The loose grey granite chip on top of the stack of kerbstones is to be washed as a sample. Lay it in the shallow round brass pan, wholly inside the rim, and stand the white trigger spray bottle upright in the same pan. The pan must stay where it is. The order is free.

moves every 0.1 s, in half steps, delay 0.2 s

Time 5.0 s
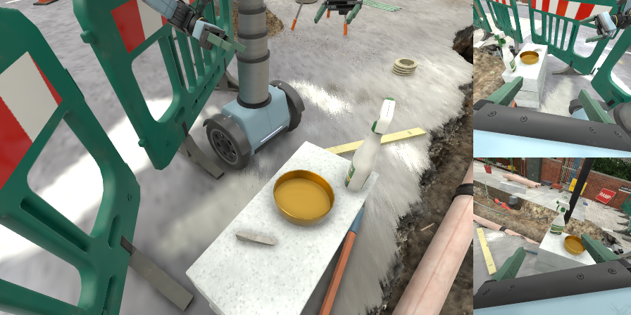C547 R491573434582533452468457416110e406496438 L575575485444538427424513564110e563562587

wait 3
Re494502508
hold
Re492502509
R500498487502502499465
R496496464506506500500
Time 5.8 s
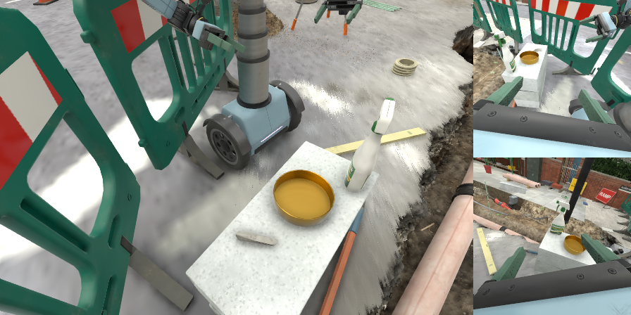C547 R491573435582533452468457416110e405497440 L575575485444539427425513564110e563562587

R494490434508510501500
R492488413511512501500
R490488401513514500500
R491486396514516501500
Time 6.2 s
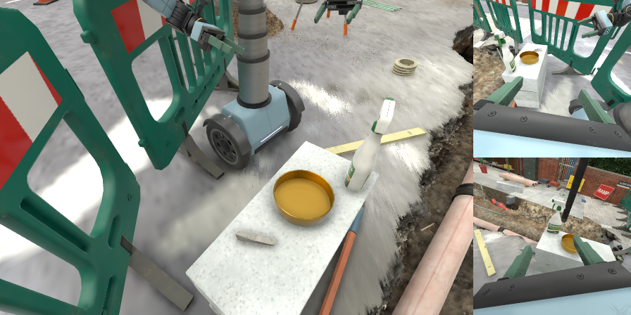C547 R490572424579535450463461415075e408489434 L575575485444538427425512564110e563562587

R488486395514518501500
R489486397514518501500
R490488398514516501500
R489486397514516501500
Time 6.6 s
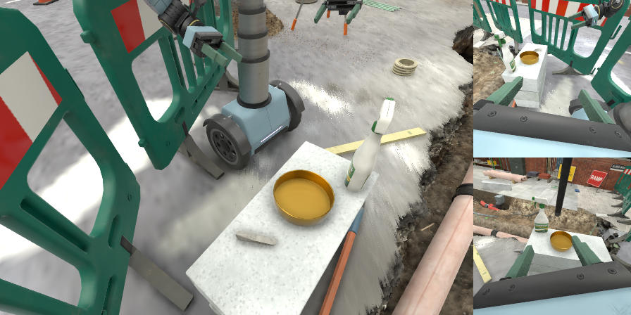C547 R487569402572541445454470417075e414479429 L575575485444538427424512564110e563562587

R489486397514516501500
R489486400514516501500
R487488398514516501500e503504497
R487488398513516500500e497518500
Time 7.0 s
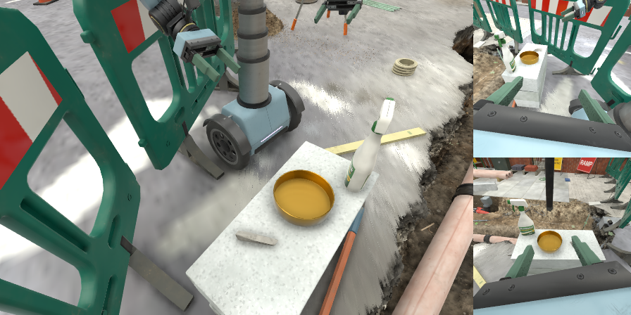C547 R485567379565548441444479420075e416475428 L575575485444538427424512564110e563562587

R489488400513516500500e497528497
R488488405513516503500e514518486
R486490412513514503500e533502474
R494490427508512501500e539494472
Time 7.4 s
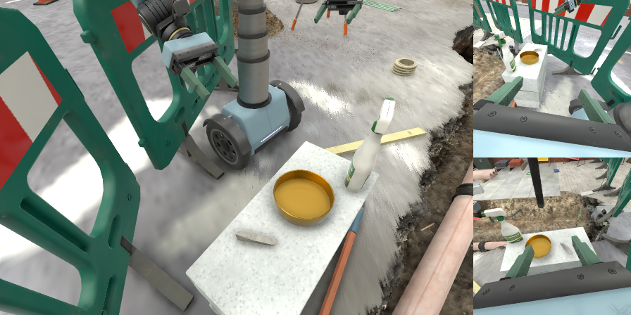C547 R482564356558554439434486426075e417479427 L575575485444539427425513564110e563561587

R495492439508510501500e541490474
R495492444507510499500e549484472
R495494447507508499500e562478468
R496494461506506500500e558474475
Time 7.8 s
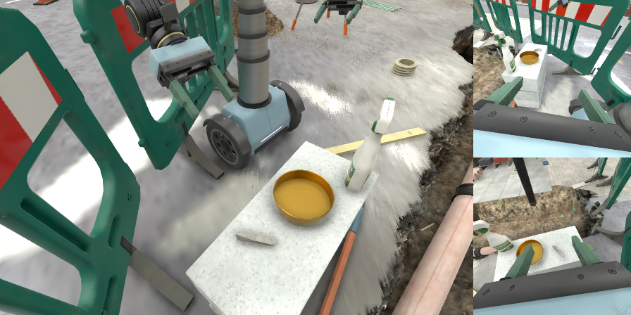C547 R480562341552560439429491431075e426477421 L574575485444539427424513564110e563561587

R499496483e529486488
R499498496
hold
hold
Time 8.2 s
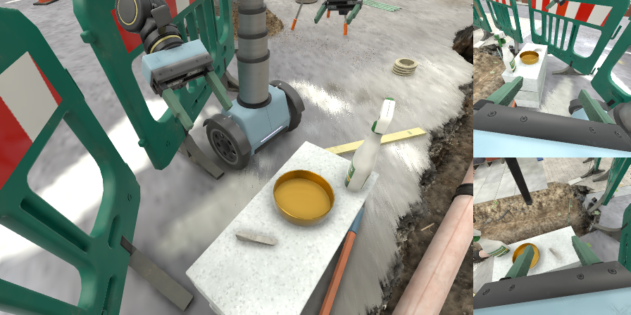C547 R480561334550562439426493433075e434474417 L575575485444538427425512564110e563561587

R500502500 L500502500
R498508501e498508501 L500508500e500508500
R500516500e498518501 L500516500e500520500
R500526500e498526501 L500526500e500528500
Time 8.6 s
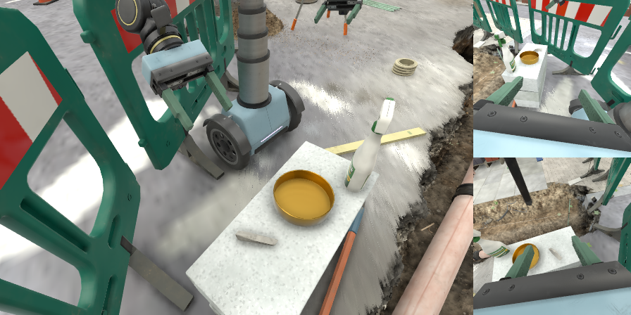C547 R480562334550562439426493433075e434475417 L575576485444539427425513564110e563562587

R500534500e500534500 L500534500e500534500
R500542500e502540499 L500542500e500538500
R500548500e503546497 L500548500e498540501
R500546500e502546499 L500546500e498540501
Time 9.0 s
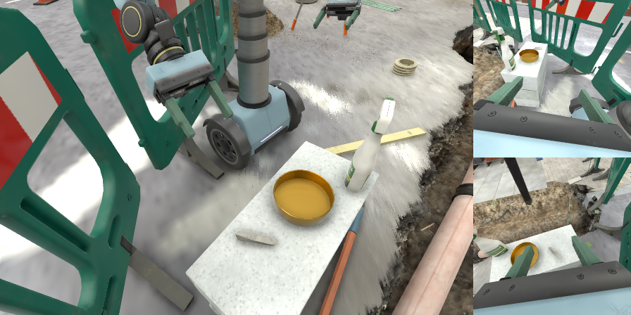C547 R480568334550562439426493433075e434482417 L575582485444539427425513564110e563569587

R500544500e502544499 L500544500e500540500
R500542500e500540500 L500540500e500540500
R500540500e500540500 L500540500e500540500
R500536500e498538501 L500538500e500540500
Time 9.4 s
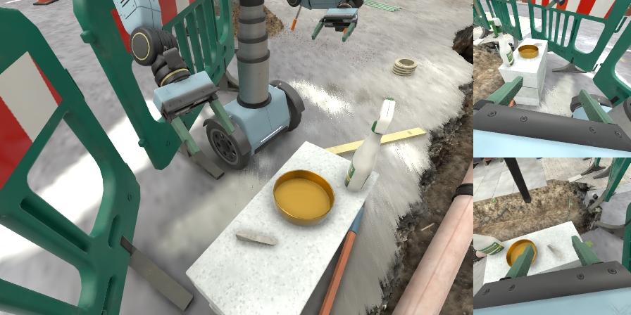C547 R480579334550562439426493433075e435492417 L575593485444538427424512564110e563578587

R500538500e500540500 L500540500e500540500
R500540500e500540500 L500538500e500540500
R500542500e500540500 L500540500e500540500
R500540500e500540500 L500540500e500540500
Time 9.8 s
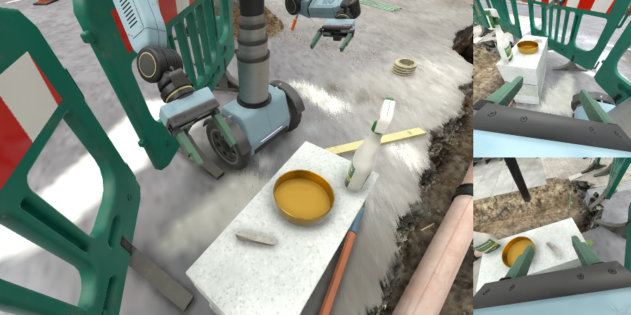C547 R480588334550562439426493433075e435501417 L575602485444538427424512564110e563587587

R500538500e498538501 L500538500e500540500
R500538500e500538500 L500538500e500540500
R500540500e500540500 L500540500e500540500
R500542500e500540500 L500542500e500540500
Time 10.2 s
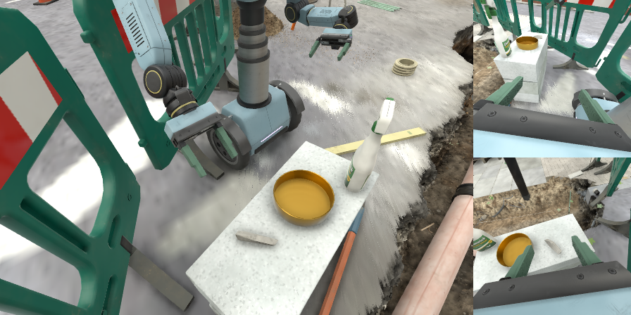C547 R480596334550562439426493433075e435509417 L575610485444538427424512564110e563596587

R500538500e498538501 L500538500e500540500
R500538500e498540501 L500538500e500540500
R500540500e500540500 L500540500e500540500
R500542500e502540499 L500542500e500540500
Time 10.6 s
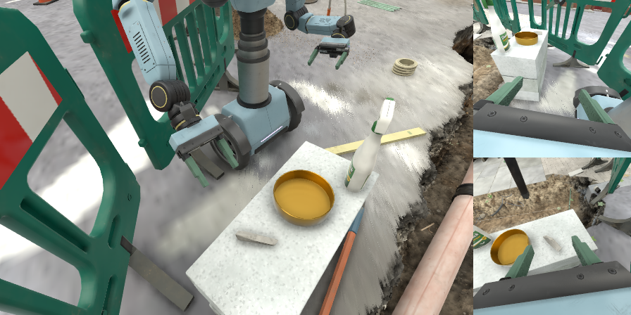C547 R480605334550562439426493433075e435518417 L575619485444538427424512564110e563605587

R500540500e500540500 L500540500e500540500
R500538500e498538501 L500538500e500540500
R500538500e500540500 L500538500e500540500
R500540500e500540500 L500540500e500540500
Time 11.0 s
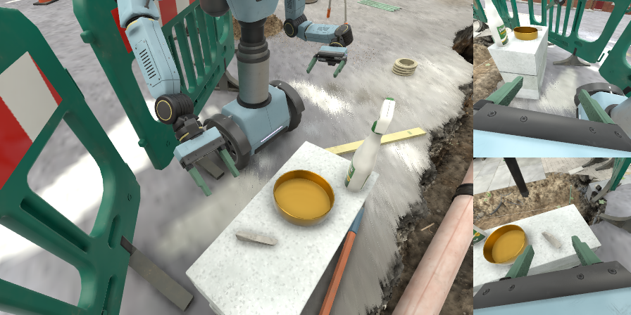C547 R480614334550562439426493433075e435527417 L575628485444538427424512564110e563614587

R500540500e500540500 L500540500e500540500
R500534500e498536501 L500534500e501540502
R500526500e495530504 L500526500e503538500
R500516500 L500516500e502526499
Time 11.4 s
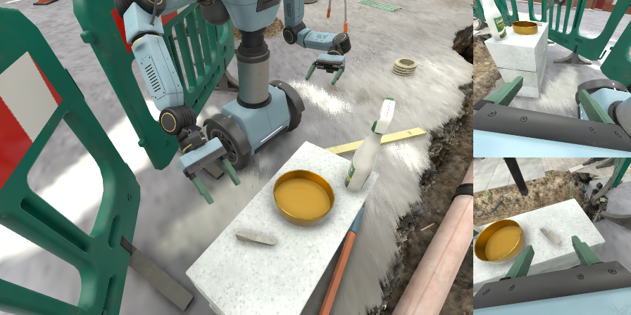C547 R480623334550562439426493433075e435536417 L575637485444538427424512564110e563623587

R500508500
L500502500
hold
hold
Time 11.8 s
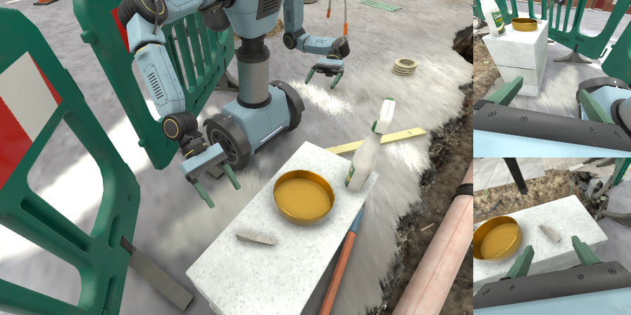C547 R480626334550562439426493433075e434538417 L575639485444538427425513564110e563626587

hold
R500500500
R497498500
R492496496498502501500
R484490493
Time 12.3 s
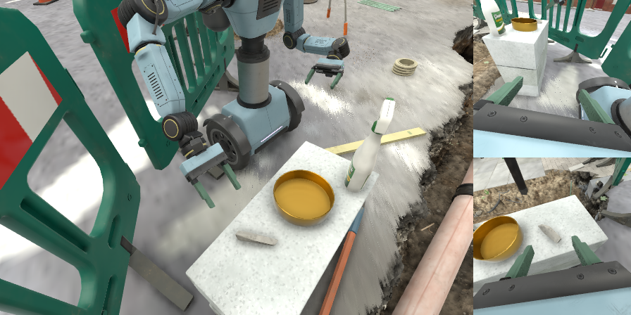C547 R479626334549562439426493433075e434538417 L575640485444538427425512564110e563626587

R474484488497504503500
R467480486495506504500
R456478485494508505500
R449476483494508505500
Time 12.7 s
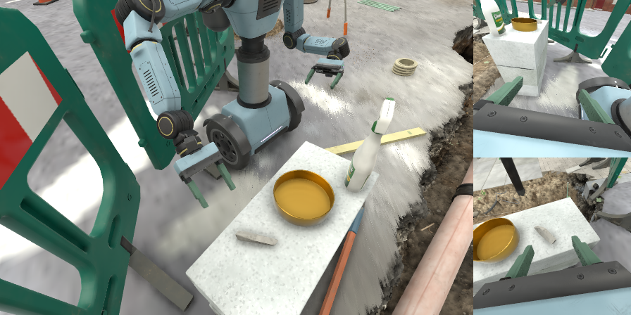C547 R474622332546561436424490436075e431537419 L575640485444538427425512564110e563626587

R445476484494510505500
R442478486494512505500
R440484491497510505500
R441490492497510505500
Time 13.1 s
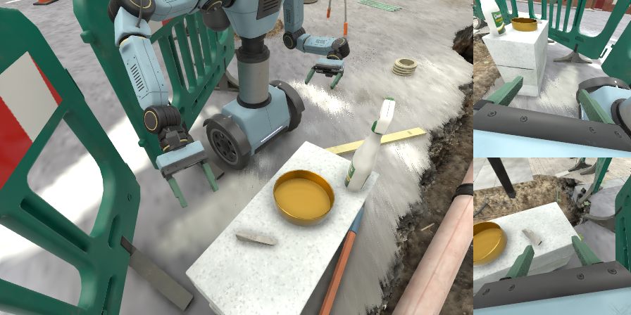C547 R462617329539560430420484442075e423537423 L575640485444538427425512564110e563626587

R446494495497510505500
R449506501500512503500
R460510502501510502500
R472520508504506502500e479530515
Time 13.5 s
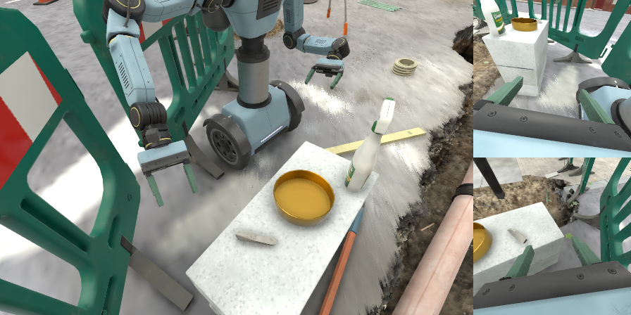C547 R450616328531560426416480449075e416541428 L575640485444538427425512564110e563626587

R486524509504504502500e479538515 Le500500500
R501530510506502500500e485546513
R516534510506500500500e491550511
R529530510504498499500e500546506
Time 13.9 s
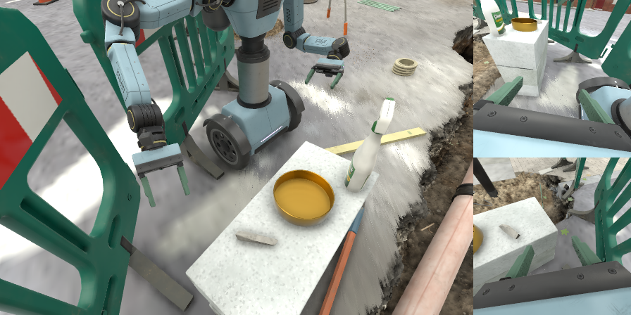C547 R447621330528562427415481451075e412548431 L574640485444538427425512564110e563626587

R542530509506494498500e506542500
R553524507506492498500e512540495
R562522508507490499500e516538494
R567518509506490500500e519534492
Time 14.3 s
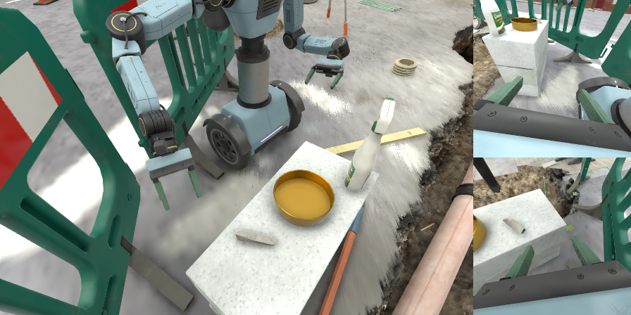C547 R456628332531565431417484447075e412558431 L575640485444539427425513564110e563626587

R569510505502490499500e522528489
R568506506502488499500e522524489
R564502504503488500500e522520489
R556498505503490500500e522516486
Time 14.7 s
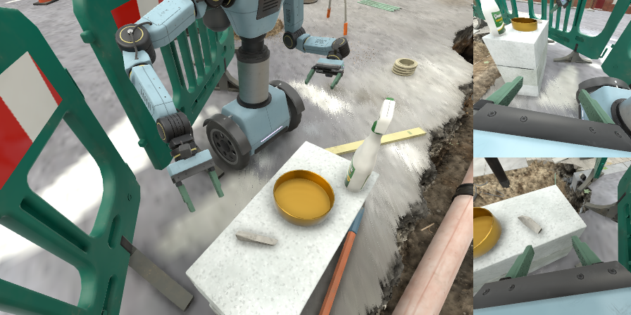C547 R471631333537567436421486440075e417565429 L575640485444539427425513564110e563626587

R551496504500490500500e519510489
R542496504500492500500
R531498503500494500500
R520496502
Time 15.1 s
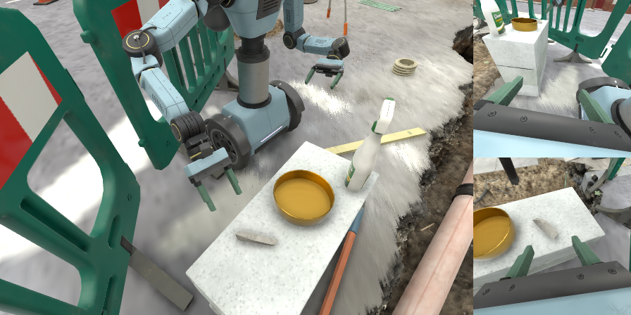C547 R482630334541568439426486434075e422568427 L575640485444539427425513564110e563626587

R508498501500498500500
R503500500
hold
hold
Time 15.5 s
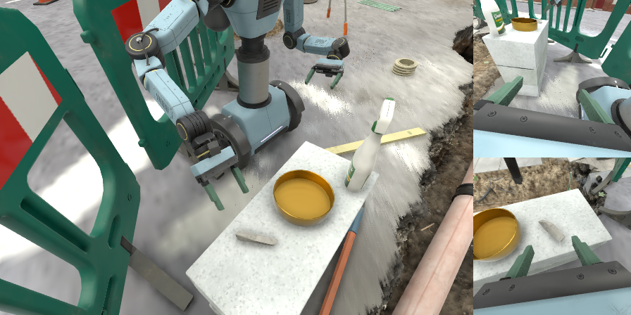C547 R485630334542568440427486433075e423569426 L575640485444539427425512564110e563626587

R514518483500502500513
R530536464501506502500
R543550451504506502500
R543554448503506503500
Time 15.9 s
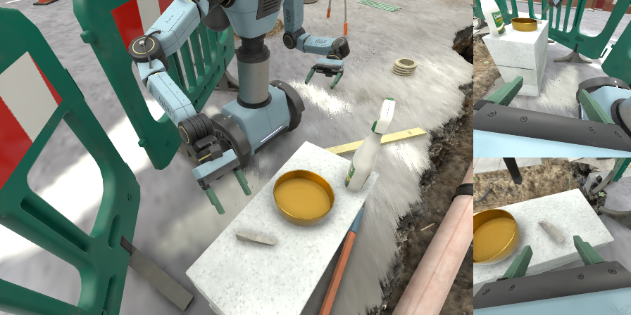C547 R488634330541568440426486434088e429574425 L575640485444539427424512564110e563626587

R538552452
R527544461
R518534469500502500500
R513528476
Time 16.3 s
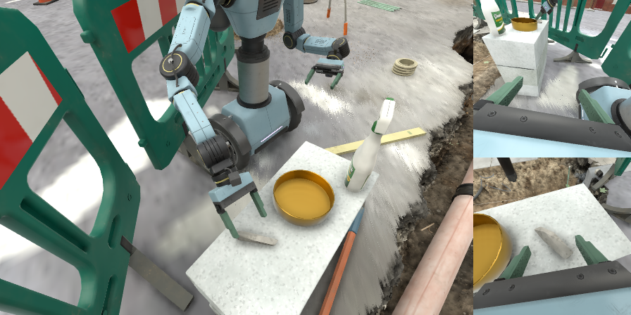C547 R496645320539570440425486436088e451583420 L575640485444539427424513564110e563626587

R508516488
hold
hold
hold
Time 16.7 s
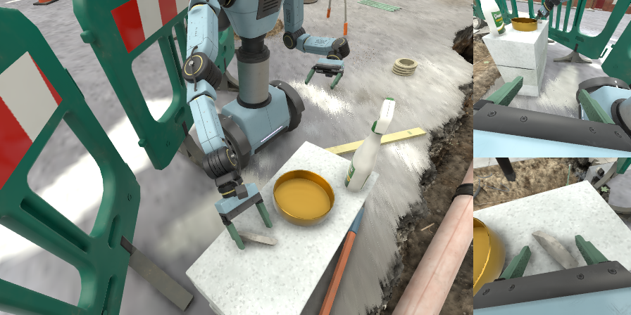C547 R498648317538570439424486436088e463583419 L575640485444539427425513564110e563626587

R500500500500500500460
R500500500500500500460
R500500500500500500460
R500500500500500500460
R500500500500500500460
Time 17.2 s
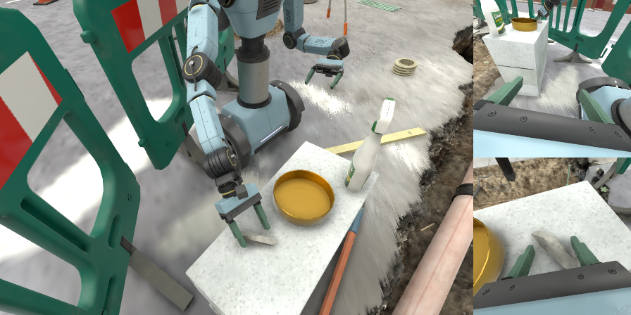C547 R498648317538570439424486436057e463583419 L575640485444539427425512564110e563626587

R501502502500500500464
hold
hold
hold
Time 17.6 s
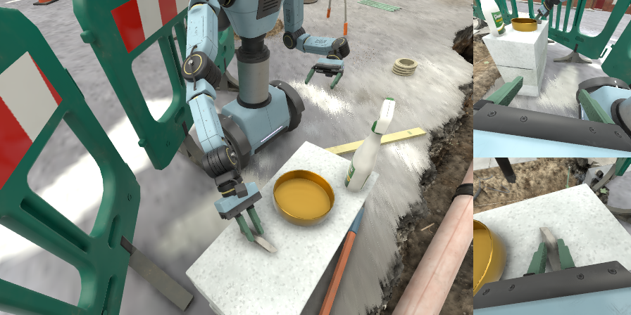C547 R498647317539569439424486436022e462582419 L575640485444538427425513564110e563626587

hold
R500486503
R504460507503502503500
R517446520503508500500
R534450537505512496500
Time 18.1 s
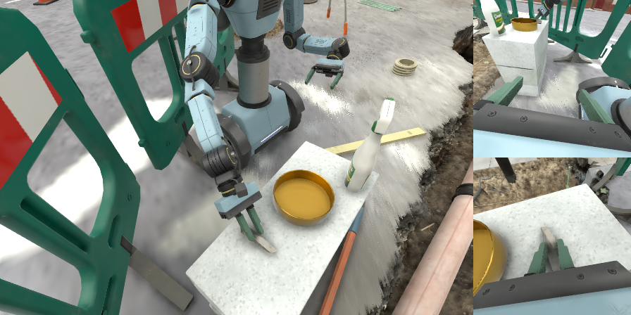C547 R498644317538569439424486436011e456581419 L575640485444539427425512564110e563626587

R530460532503510495500
R513482515
hold
hold
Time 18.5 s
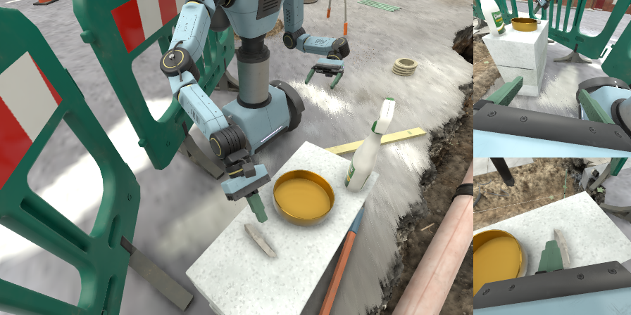C547 R504634323536570438420489441000e447578419 L575640485444538427425513564110e563626587

R497504500502504499540
R495508497502508499540
R492508496502510496540
R492508496502510496540
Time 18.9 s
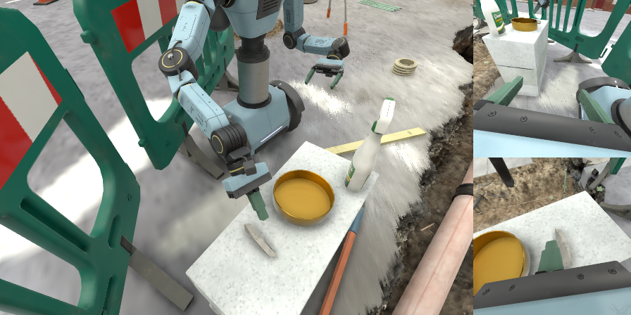C547 R503635323535570438418490443010e447578419 L575640485444538427425512564110e563626587

R492508496502510496538
R493510498502510496500
R493508498503510497500
R493508498502508499500
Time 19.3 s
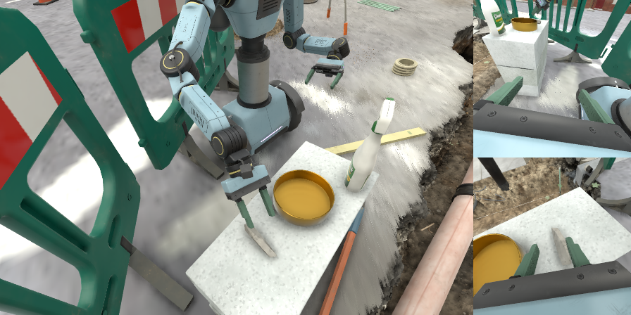C547 R502637322532570436414493449068e447579420 L575640485444538427425512564110e563626587

R495508497500508497500
R492510496502510496500
R492508496503510497500
R493508498503510497500
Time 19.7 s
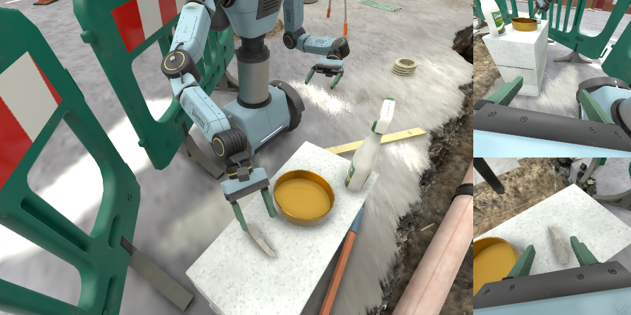C547 R500639322529570435411496455070e448580420 L575640485444539427425512564110e563626587

R495510497502510496500
R495516494502510496500
R497520490500508497500
R500524487502506499500
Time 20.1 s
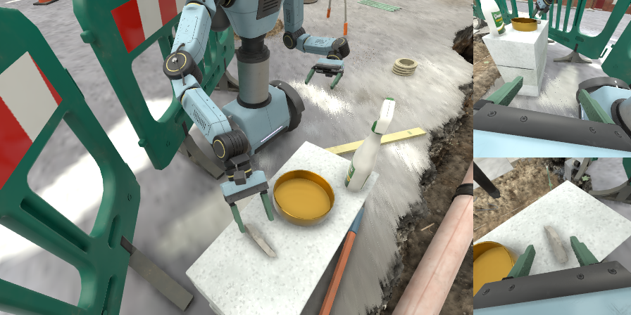C547 R499641321526570434407499462070e450582420 L575640485444539427425512564110e563626587

R501528486
R506528485
R507526484
R507522486
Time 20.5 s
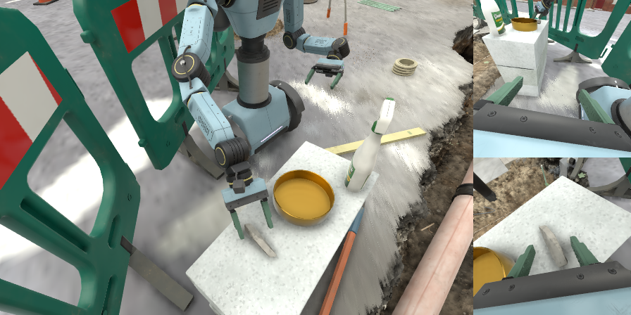C547 R499647318524571434406500466070e459583419 L575640485444539427425512564110e563626587

R504514492
hold
hold
hold
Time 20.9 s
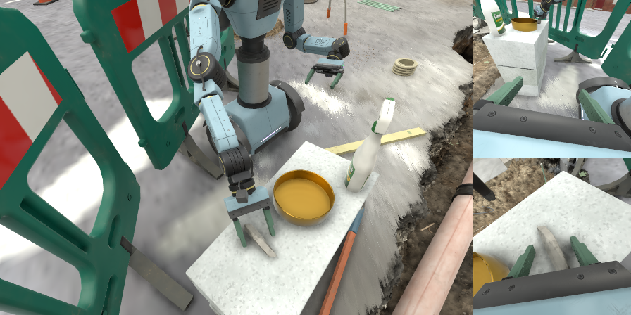C547 R499650316524571434406500466070e468583419 L575640485444539427425512564110e563626587

R500500500500500500460
R500500500500500500460
R500500500500500500460
R500500500500500500460
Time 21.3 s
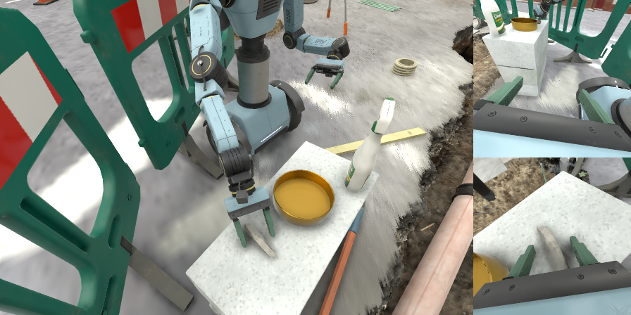C547 R499650316524571434406500466054e468583419 L575640485444538427425512564110e563626587

R500500500500500500467
R497508503
hold
hold
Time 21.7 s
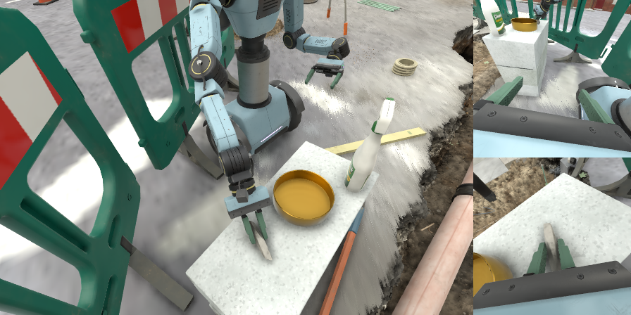C547 R500649316525571433406500466023e468583419 L575640485444538427425513564110e563626587

R498482501
R504454507
R521432524
R537430544
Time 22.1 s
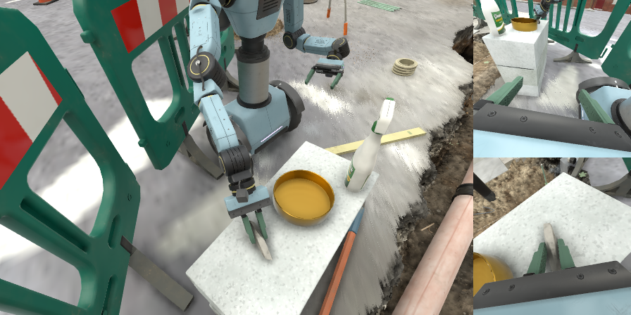C547 R500647316524571434406500466023e461582418 L575640485444539427425512564110e563626587

R549434555
R556440563
R562454568
R566472570
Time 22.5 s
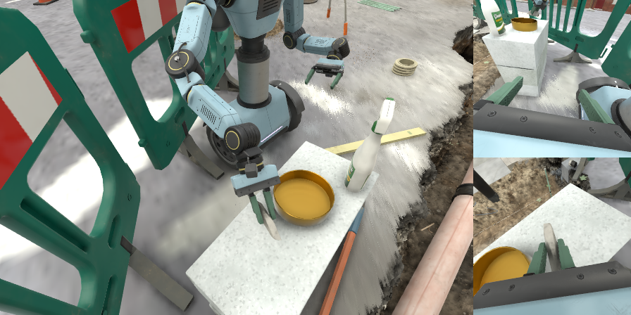C547 R509632326524571433406500466023e448579419 L575640485444538427425512564110e563626587

R563492565
R556508560
R546516548
R535512536
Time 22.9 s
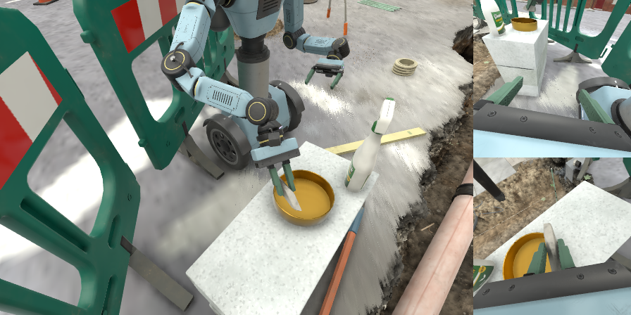C547 R522628340524571433406500466023e449581420 L575640485444538427425512564110e563626587

R520506520
R506502508
hold
hold
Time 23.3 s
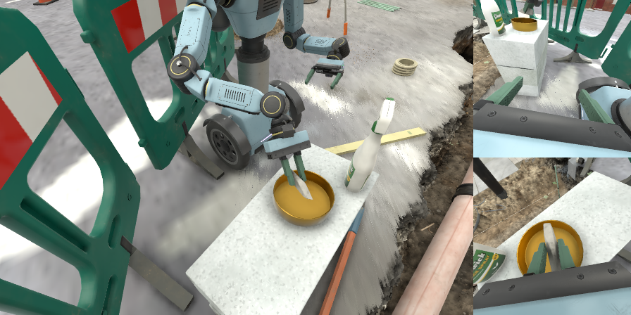C547 R528630347524571433406500466023e451584421 L575640485444538427425512564110e563626587

R500520497
R500544494
R502556496
R500552497
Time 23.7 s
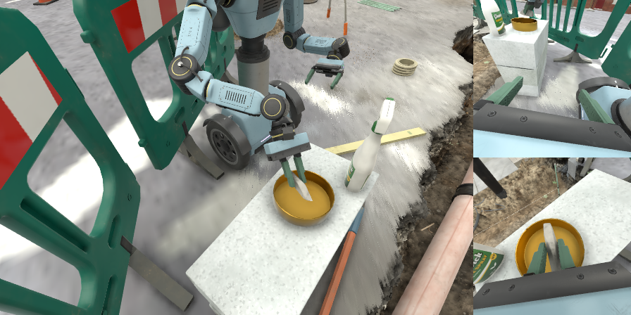C547 R528635346524571434406500466023e452585421 L575640485444539427425512564110e563626587

R502546499
R500536500
R501526502
R500520500
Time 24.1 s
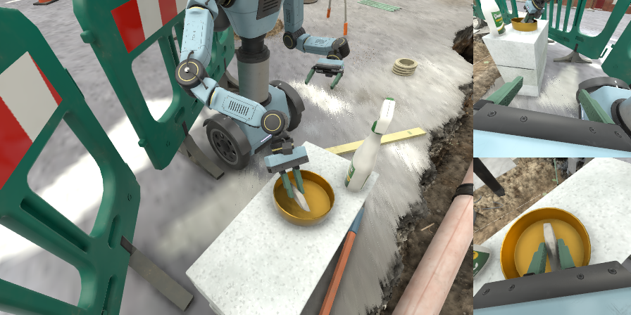C547 R529646346524571434406500466023e455589423 L575640485444539427425512564110e563626587

R500510500
hold
hold
R500500500500500500514
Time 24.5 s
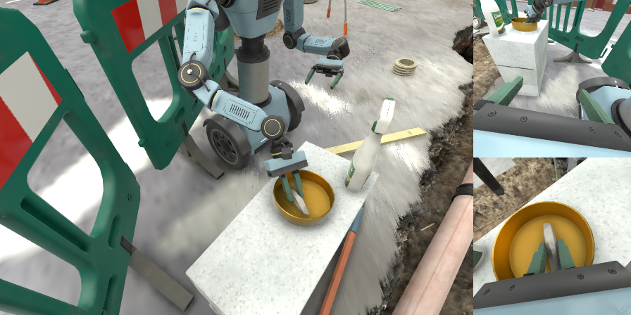C547 R529648346524571434406500466023e456590424 L575640485444539427425512564110e563626587

hold
hold
hold
hold
hold
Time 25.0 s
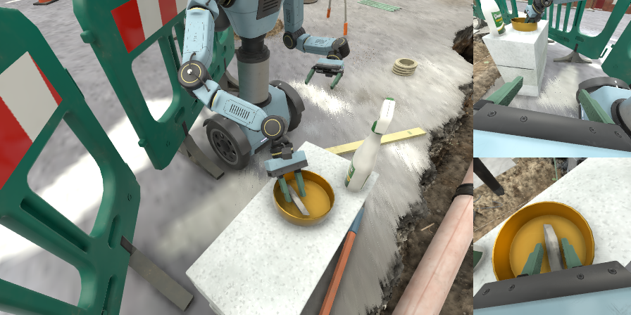C547 R529648346524571434406500466037e456590424 L575640485444538427425512564110e563626587

R498472501500500500519
R498442501
R501416502500502500500
R508402504500504500500
R512396508503508500500
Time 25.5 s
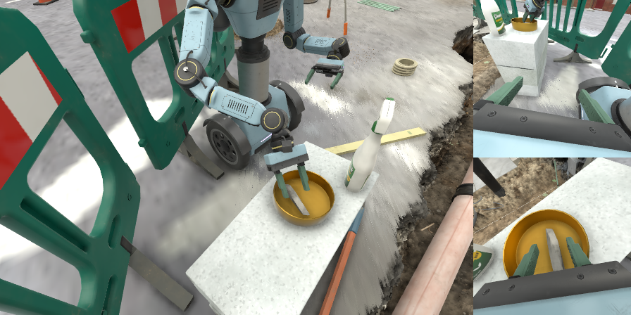C547 R529637346524571433406500466056e453587422 L575640485444538427425512564110e563626587

R519398513503512500500e516464479
R524398513503516500500
R527400517506518500500
R528402518506518500500
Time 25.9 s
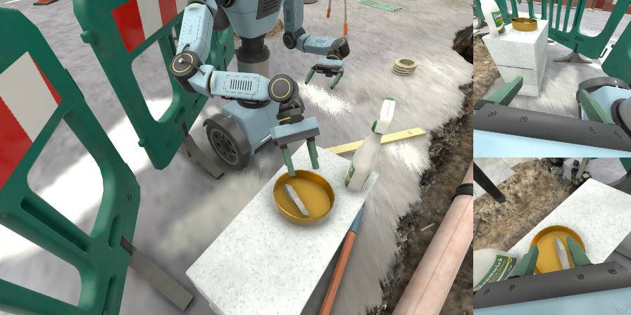C547 R533614348518572433403501475056e456579418 L575640485444538427425512564110e563626587

R528400518503518500500
R528400518503518500500
R531402518506518500500e560442484
R545416525506520500500e564424486
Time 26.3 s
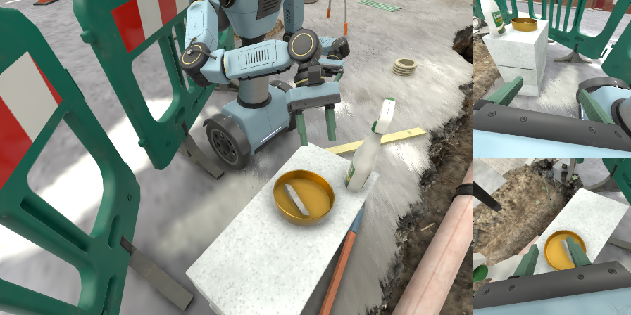C547 R539592352509574433401501488056e467572414 L575640485444538427425512564110e563626587

R558428535504522502500e573420494
R576456543504520502500e585428504
R585480549504518499500e591440515
R589494550504518499500e597444525
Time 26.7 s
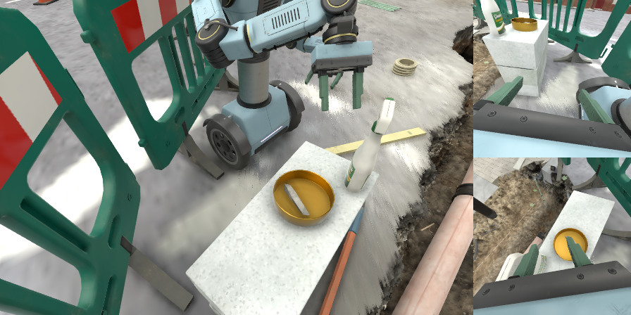C547 R552577359498576435400501504056e484556413 L575640485444538427424513564110e563626587

R589500550504518499500e600448538 Le502504499
R584500547503516500500e598464548
R573498540503514500500
R560502534503512500500
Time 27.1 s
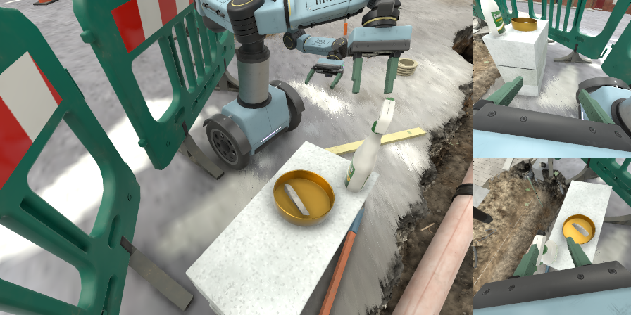C547 R571576370489578438402500518056e505545421 L575640485444539427425512564110e563626587

R545502525503508500500
R524500513
hold
hold
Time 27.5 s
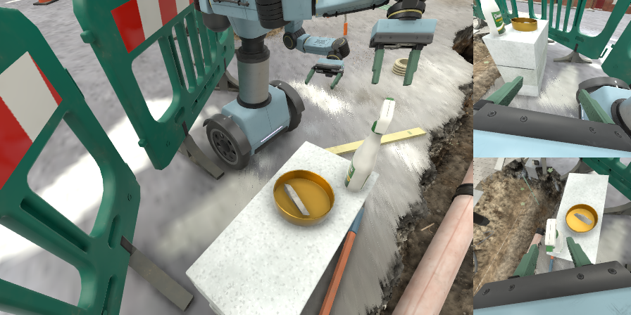C547 R581576376485579440403500524056e519543431 L575640485444538427425512564110e563626587

hold
R494516484500500500522
R490532466500498500500
R491542458500496500500
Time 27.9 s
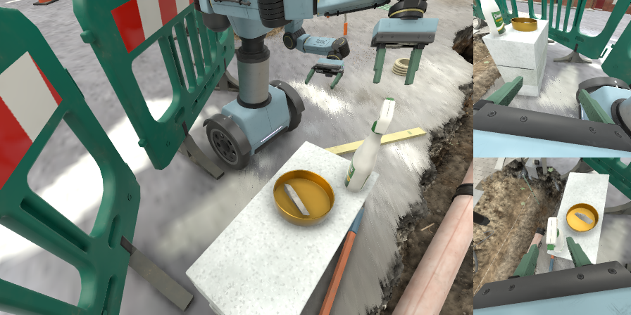C547 R581577374485579440403500524058e519543430 L575640485444538427425513564110e563626587

R491542458
R491546461499498498500
R493544464
R494536471
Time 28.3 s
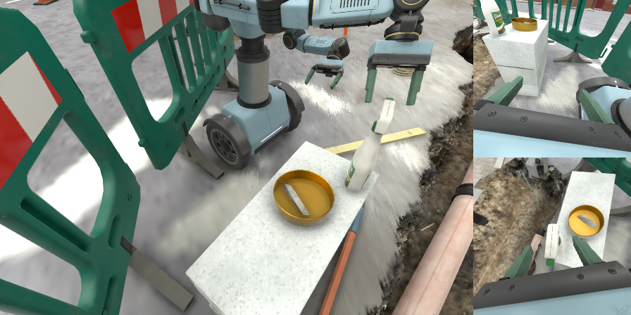C547 R578587365486579440402500522078e518548430 L575640485444539427425512564110e563626587

R497526481
R498514488
hold
hold
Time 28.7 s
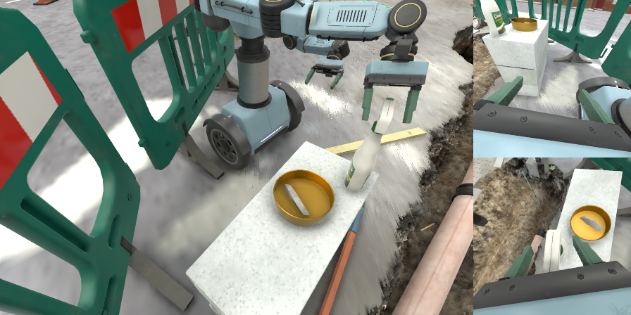C547 R577593361487579440402500522078e520550432 L575640485444539427425512564110e563626587

hold
R500500500500500500460
R500500500500500500460
R500500500500500500460
R500500500500500500462
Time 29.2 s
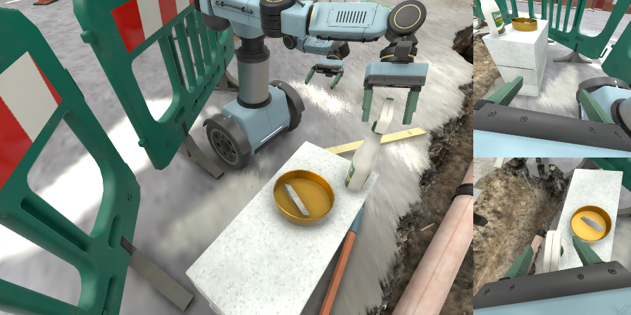C547 R577593361487579440402500522064e520550432 L575640485444538427425512564110e563626587

hold
hold
hold
hold
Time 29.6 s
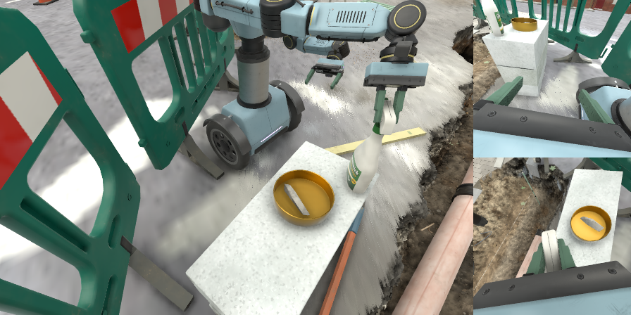C547 R577593361487579440402500522024e521550432 L575640485444538427425512564110e563626587

R500500500500500500493
R502500499500500500504
hold
hold
R500500500
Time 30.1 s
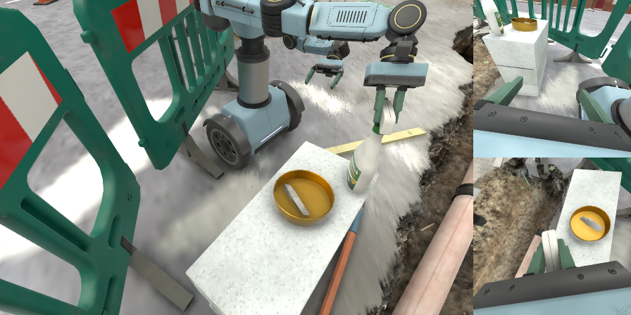C547 R577593361486579440402499522024e522550433 L575640485444538427425512564110e563626587

hold
hold
hold
R500476500
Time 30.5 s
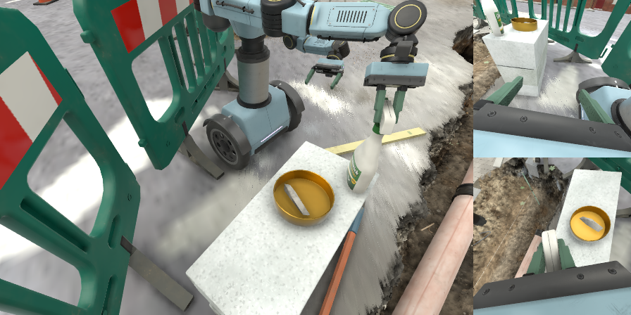C547 R577593361486579440402499522024e521550432 L575640485444538427425512564110e563626587

R497452497500496497500
R484436490499488498500
R468438487497478500500
R453450482497472500500
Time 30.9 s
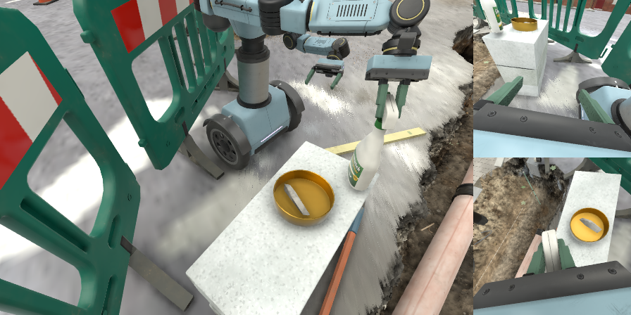C547 R576586360489579440402500518024e516547428 L575640485444538427425512564110e563626587

R445458478499470498500
R441470476500468500500
R438478476497466500500
R435486476497466500500
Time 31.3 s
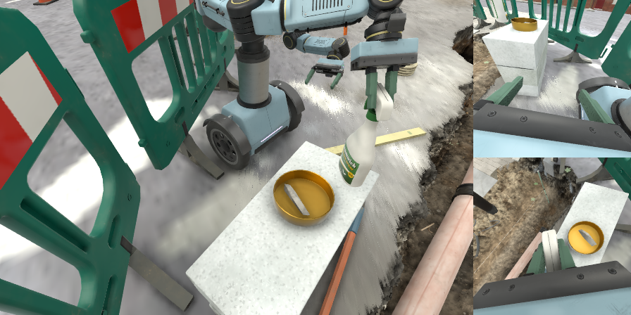C547 R565578355503579439400500495024e494546416 L575640485444538427425512564110e563626587

R435492476498466501500
R439494478500470500500
R446494483499474498500
R456494485497478500500
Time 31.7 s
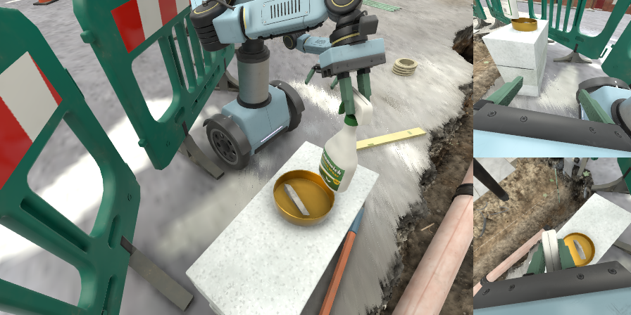C547 R551577350518579442405500470024e473548411 L575640485444538427425512564110e563626587

R466494487498482501500
R478494492500488500500
hold
hold
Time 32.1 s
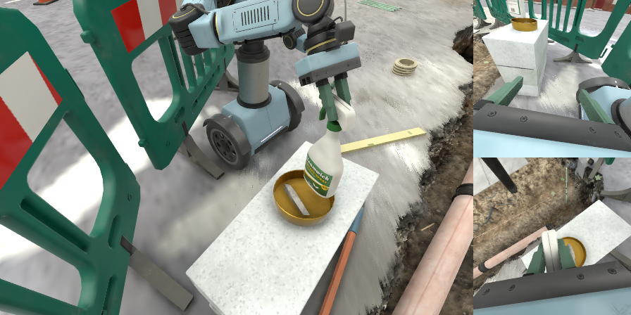C547 R543577347526579444410500457024e463549410 L575640485444539427425512564110e563626587

hold
R500498503
R498514501
R500534500
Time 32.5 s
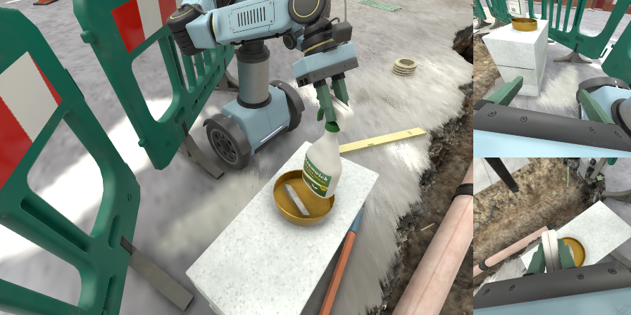C547 R543577347526579444410500457024e463549410 L575640485444539427425512564110e563626587

R500544500
R500542503
R500532503
R500524503
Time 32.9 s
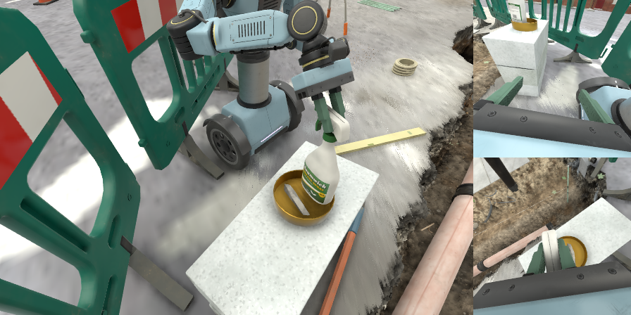C547 R543586347527579444410500457024e462553411 L575640485444539427425512564110e563626587

R500518503
R498514501
hold
hold
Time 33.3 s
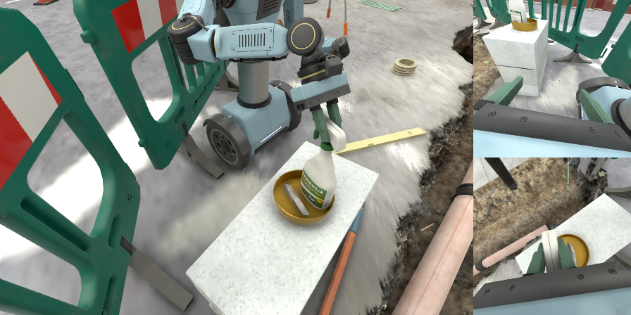C547 R543592347526579444410500457024e462555411 L575640485444539427425512564110e563626587

hold
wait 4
R501498502500500500520
hold
hold
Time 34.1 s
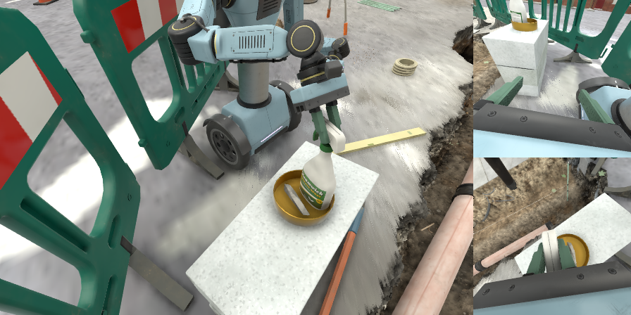C547 R543592347527579444410500457033e462555411 L575640485444539427425512564110e563626587

hold
hold
hold
hold
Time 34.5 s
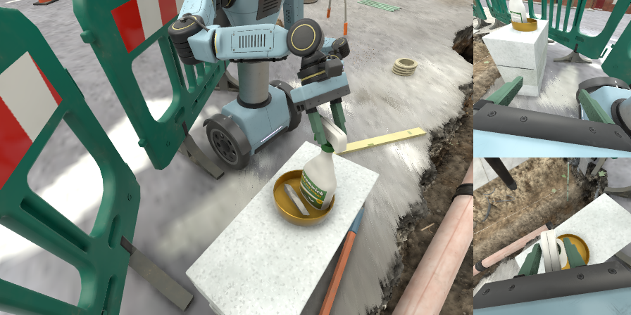C547 R543592347526579444410500457044e462555411 L575640485444538427425512564110e563626587

hold
R499502498
R499504498
hold
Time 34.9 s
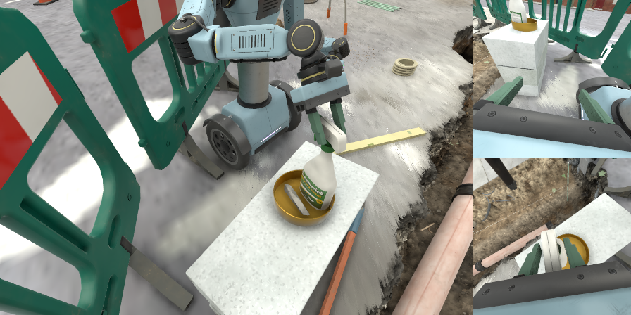C547 R543592347526579444410500457044e462555411 L575640485444538427425512564110e563626587

hold
hold
R495478512500500500536
R488456526
R480436535
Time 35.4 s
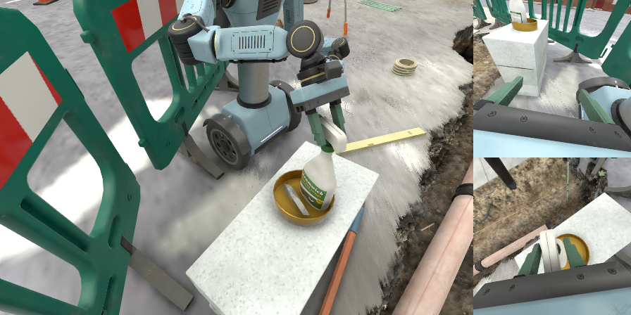C547 R543592347526579445410500457044e461555411 L575640485444539427425512564110e563626587

R479430541
R481432540
R483438535
R486450527
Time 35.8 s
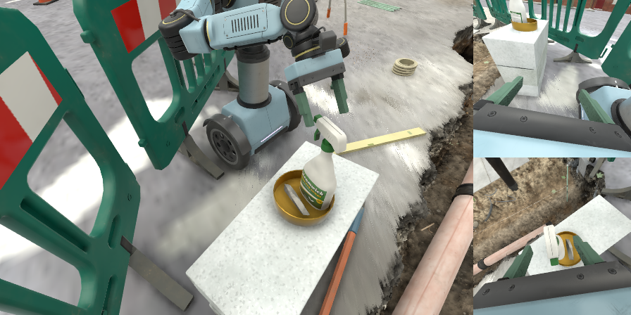C547 R539578355527579444410500457080e455550411 L575640485444538427425512564110e563626587

R490464522
R495480512
hold
hold
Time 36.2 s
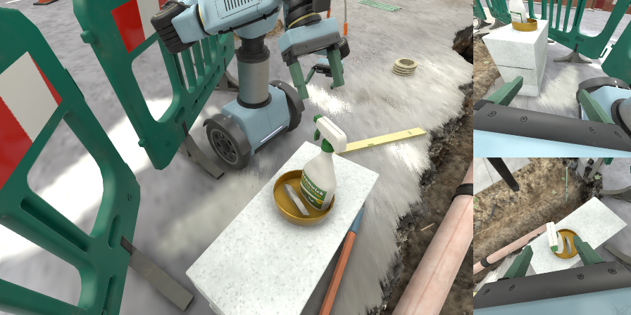C547 R536568361526579444410500457080e453547411 L575640485444538427425512564110e563626587

hold
hold
hold
hold
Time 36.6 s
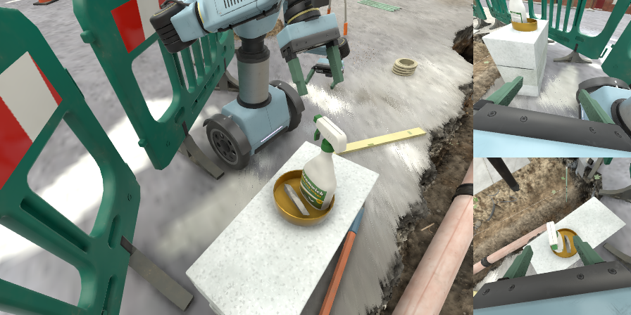C547 R536568361526579444410500457080e453547411 L575640485444538427425512564110e563626587

hold
hold
hold
hold
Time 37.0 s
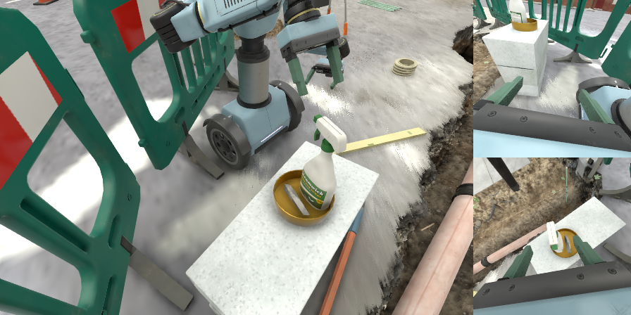C547 R536568361526579444410500457080e453547411 L575640485444538427425512564110e563626587

done
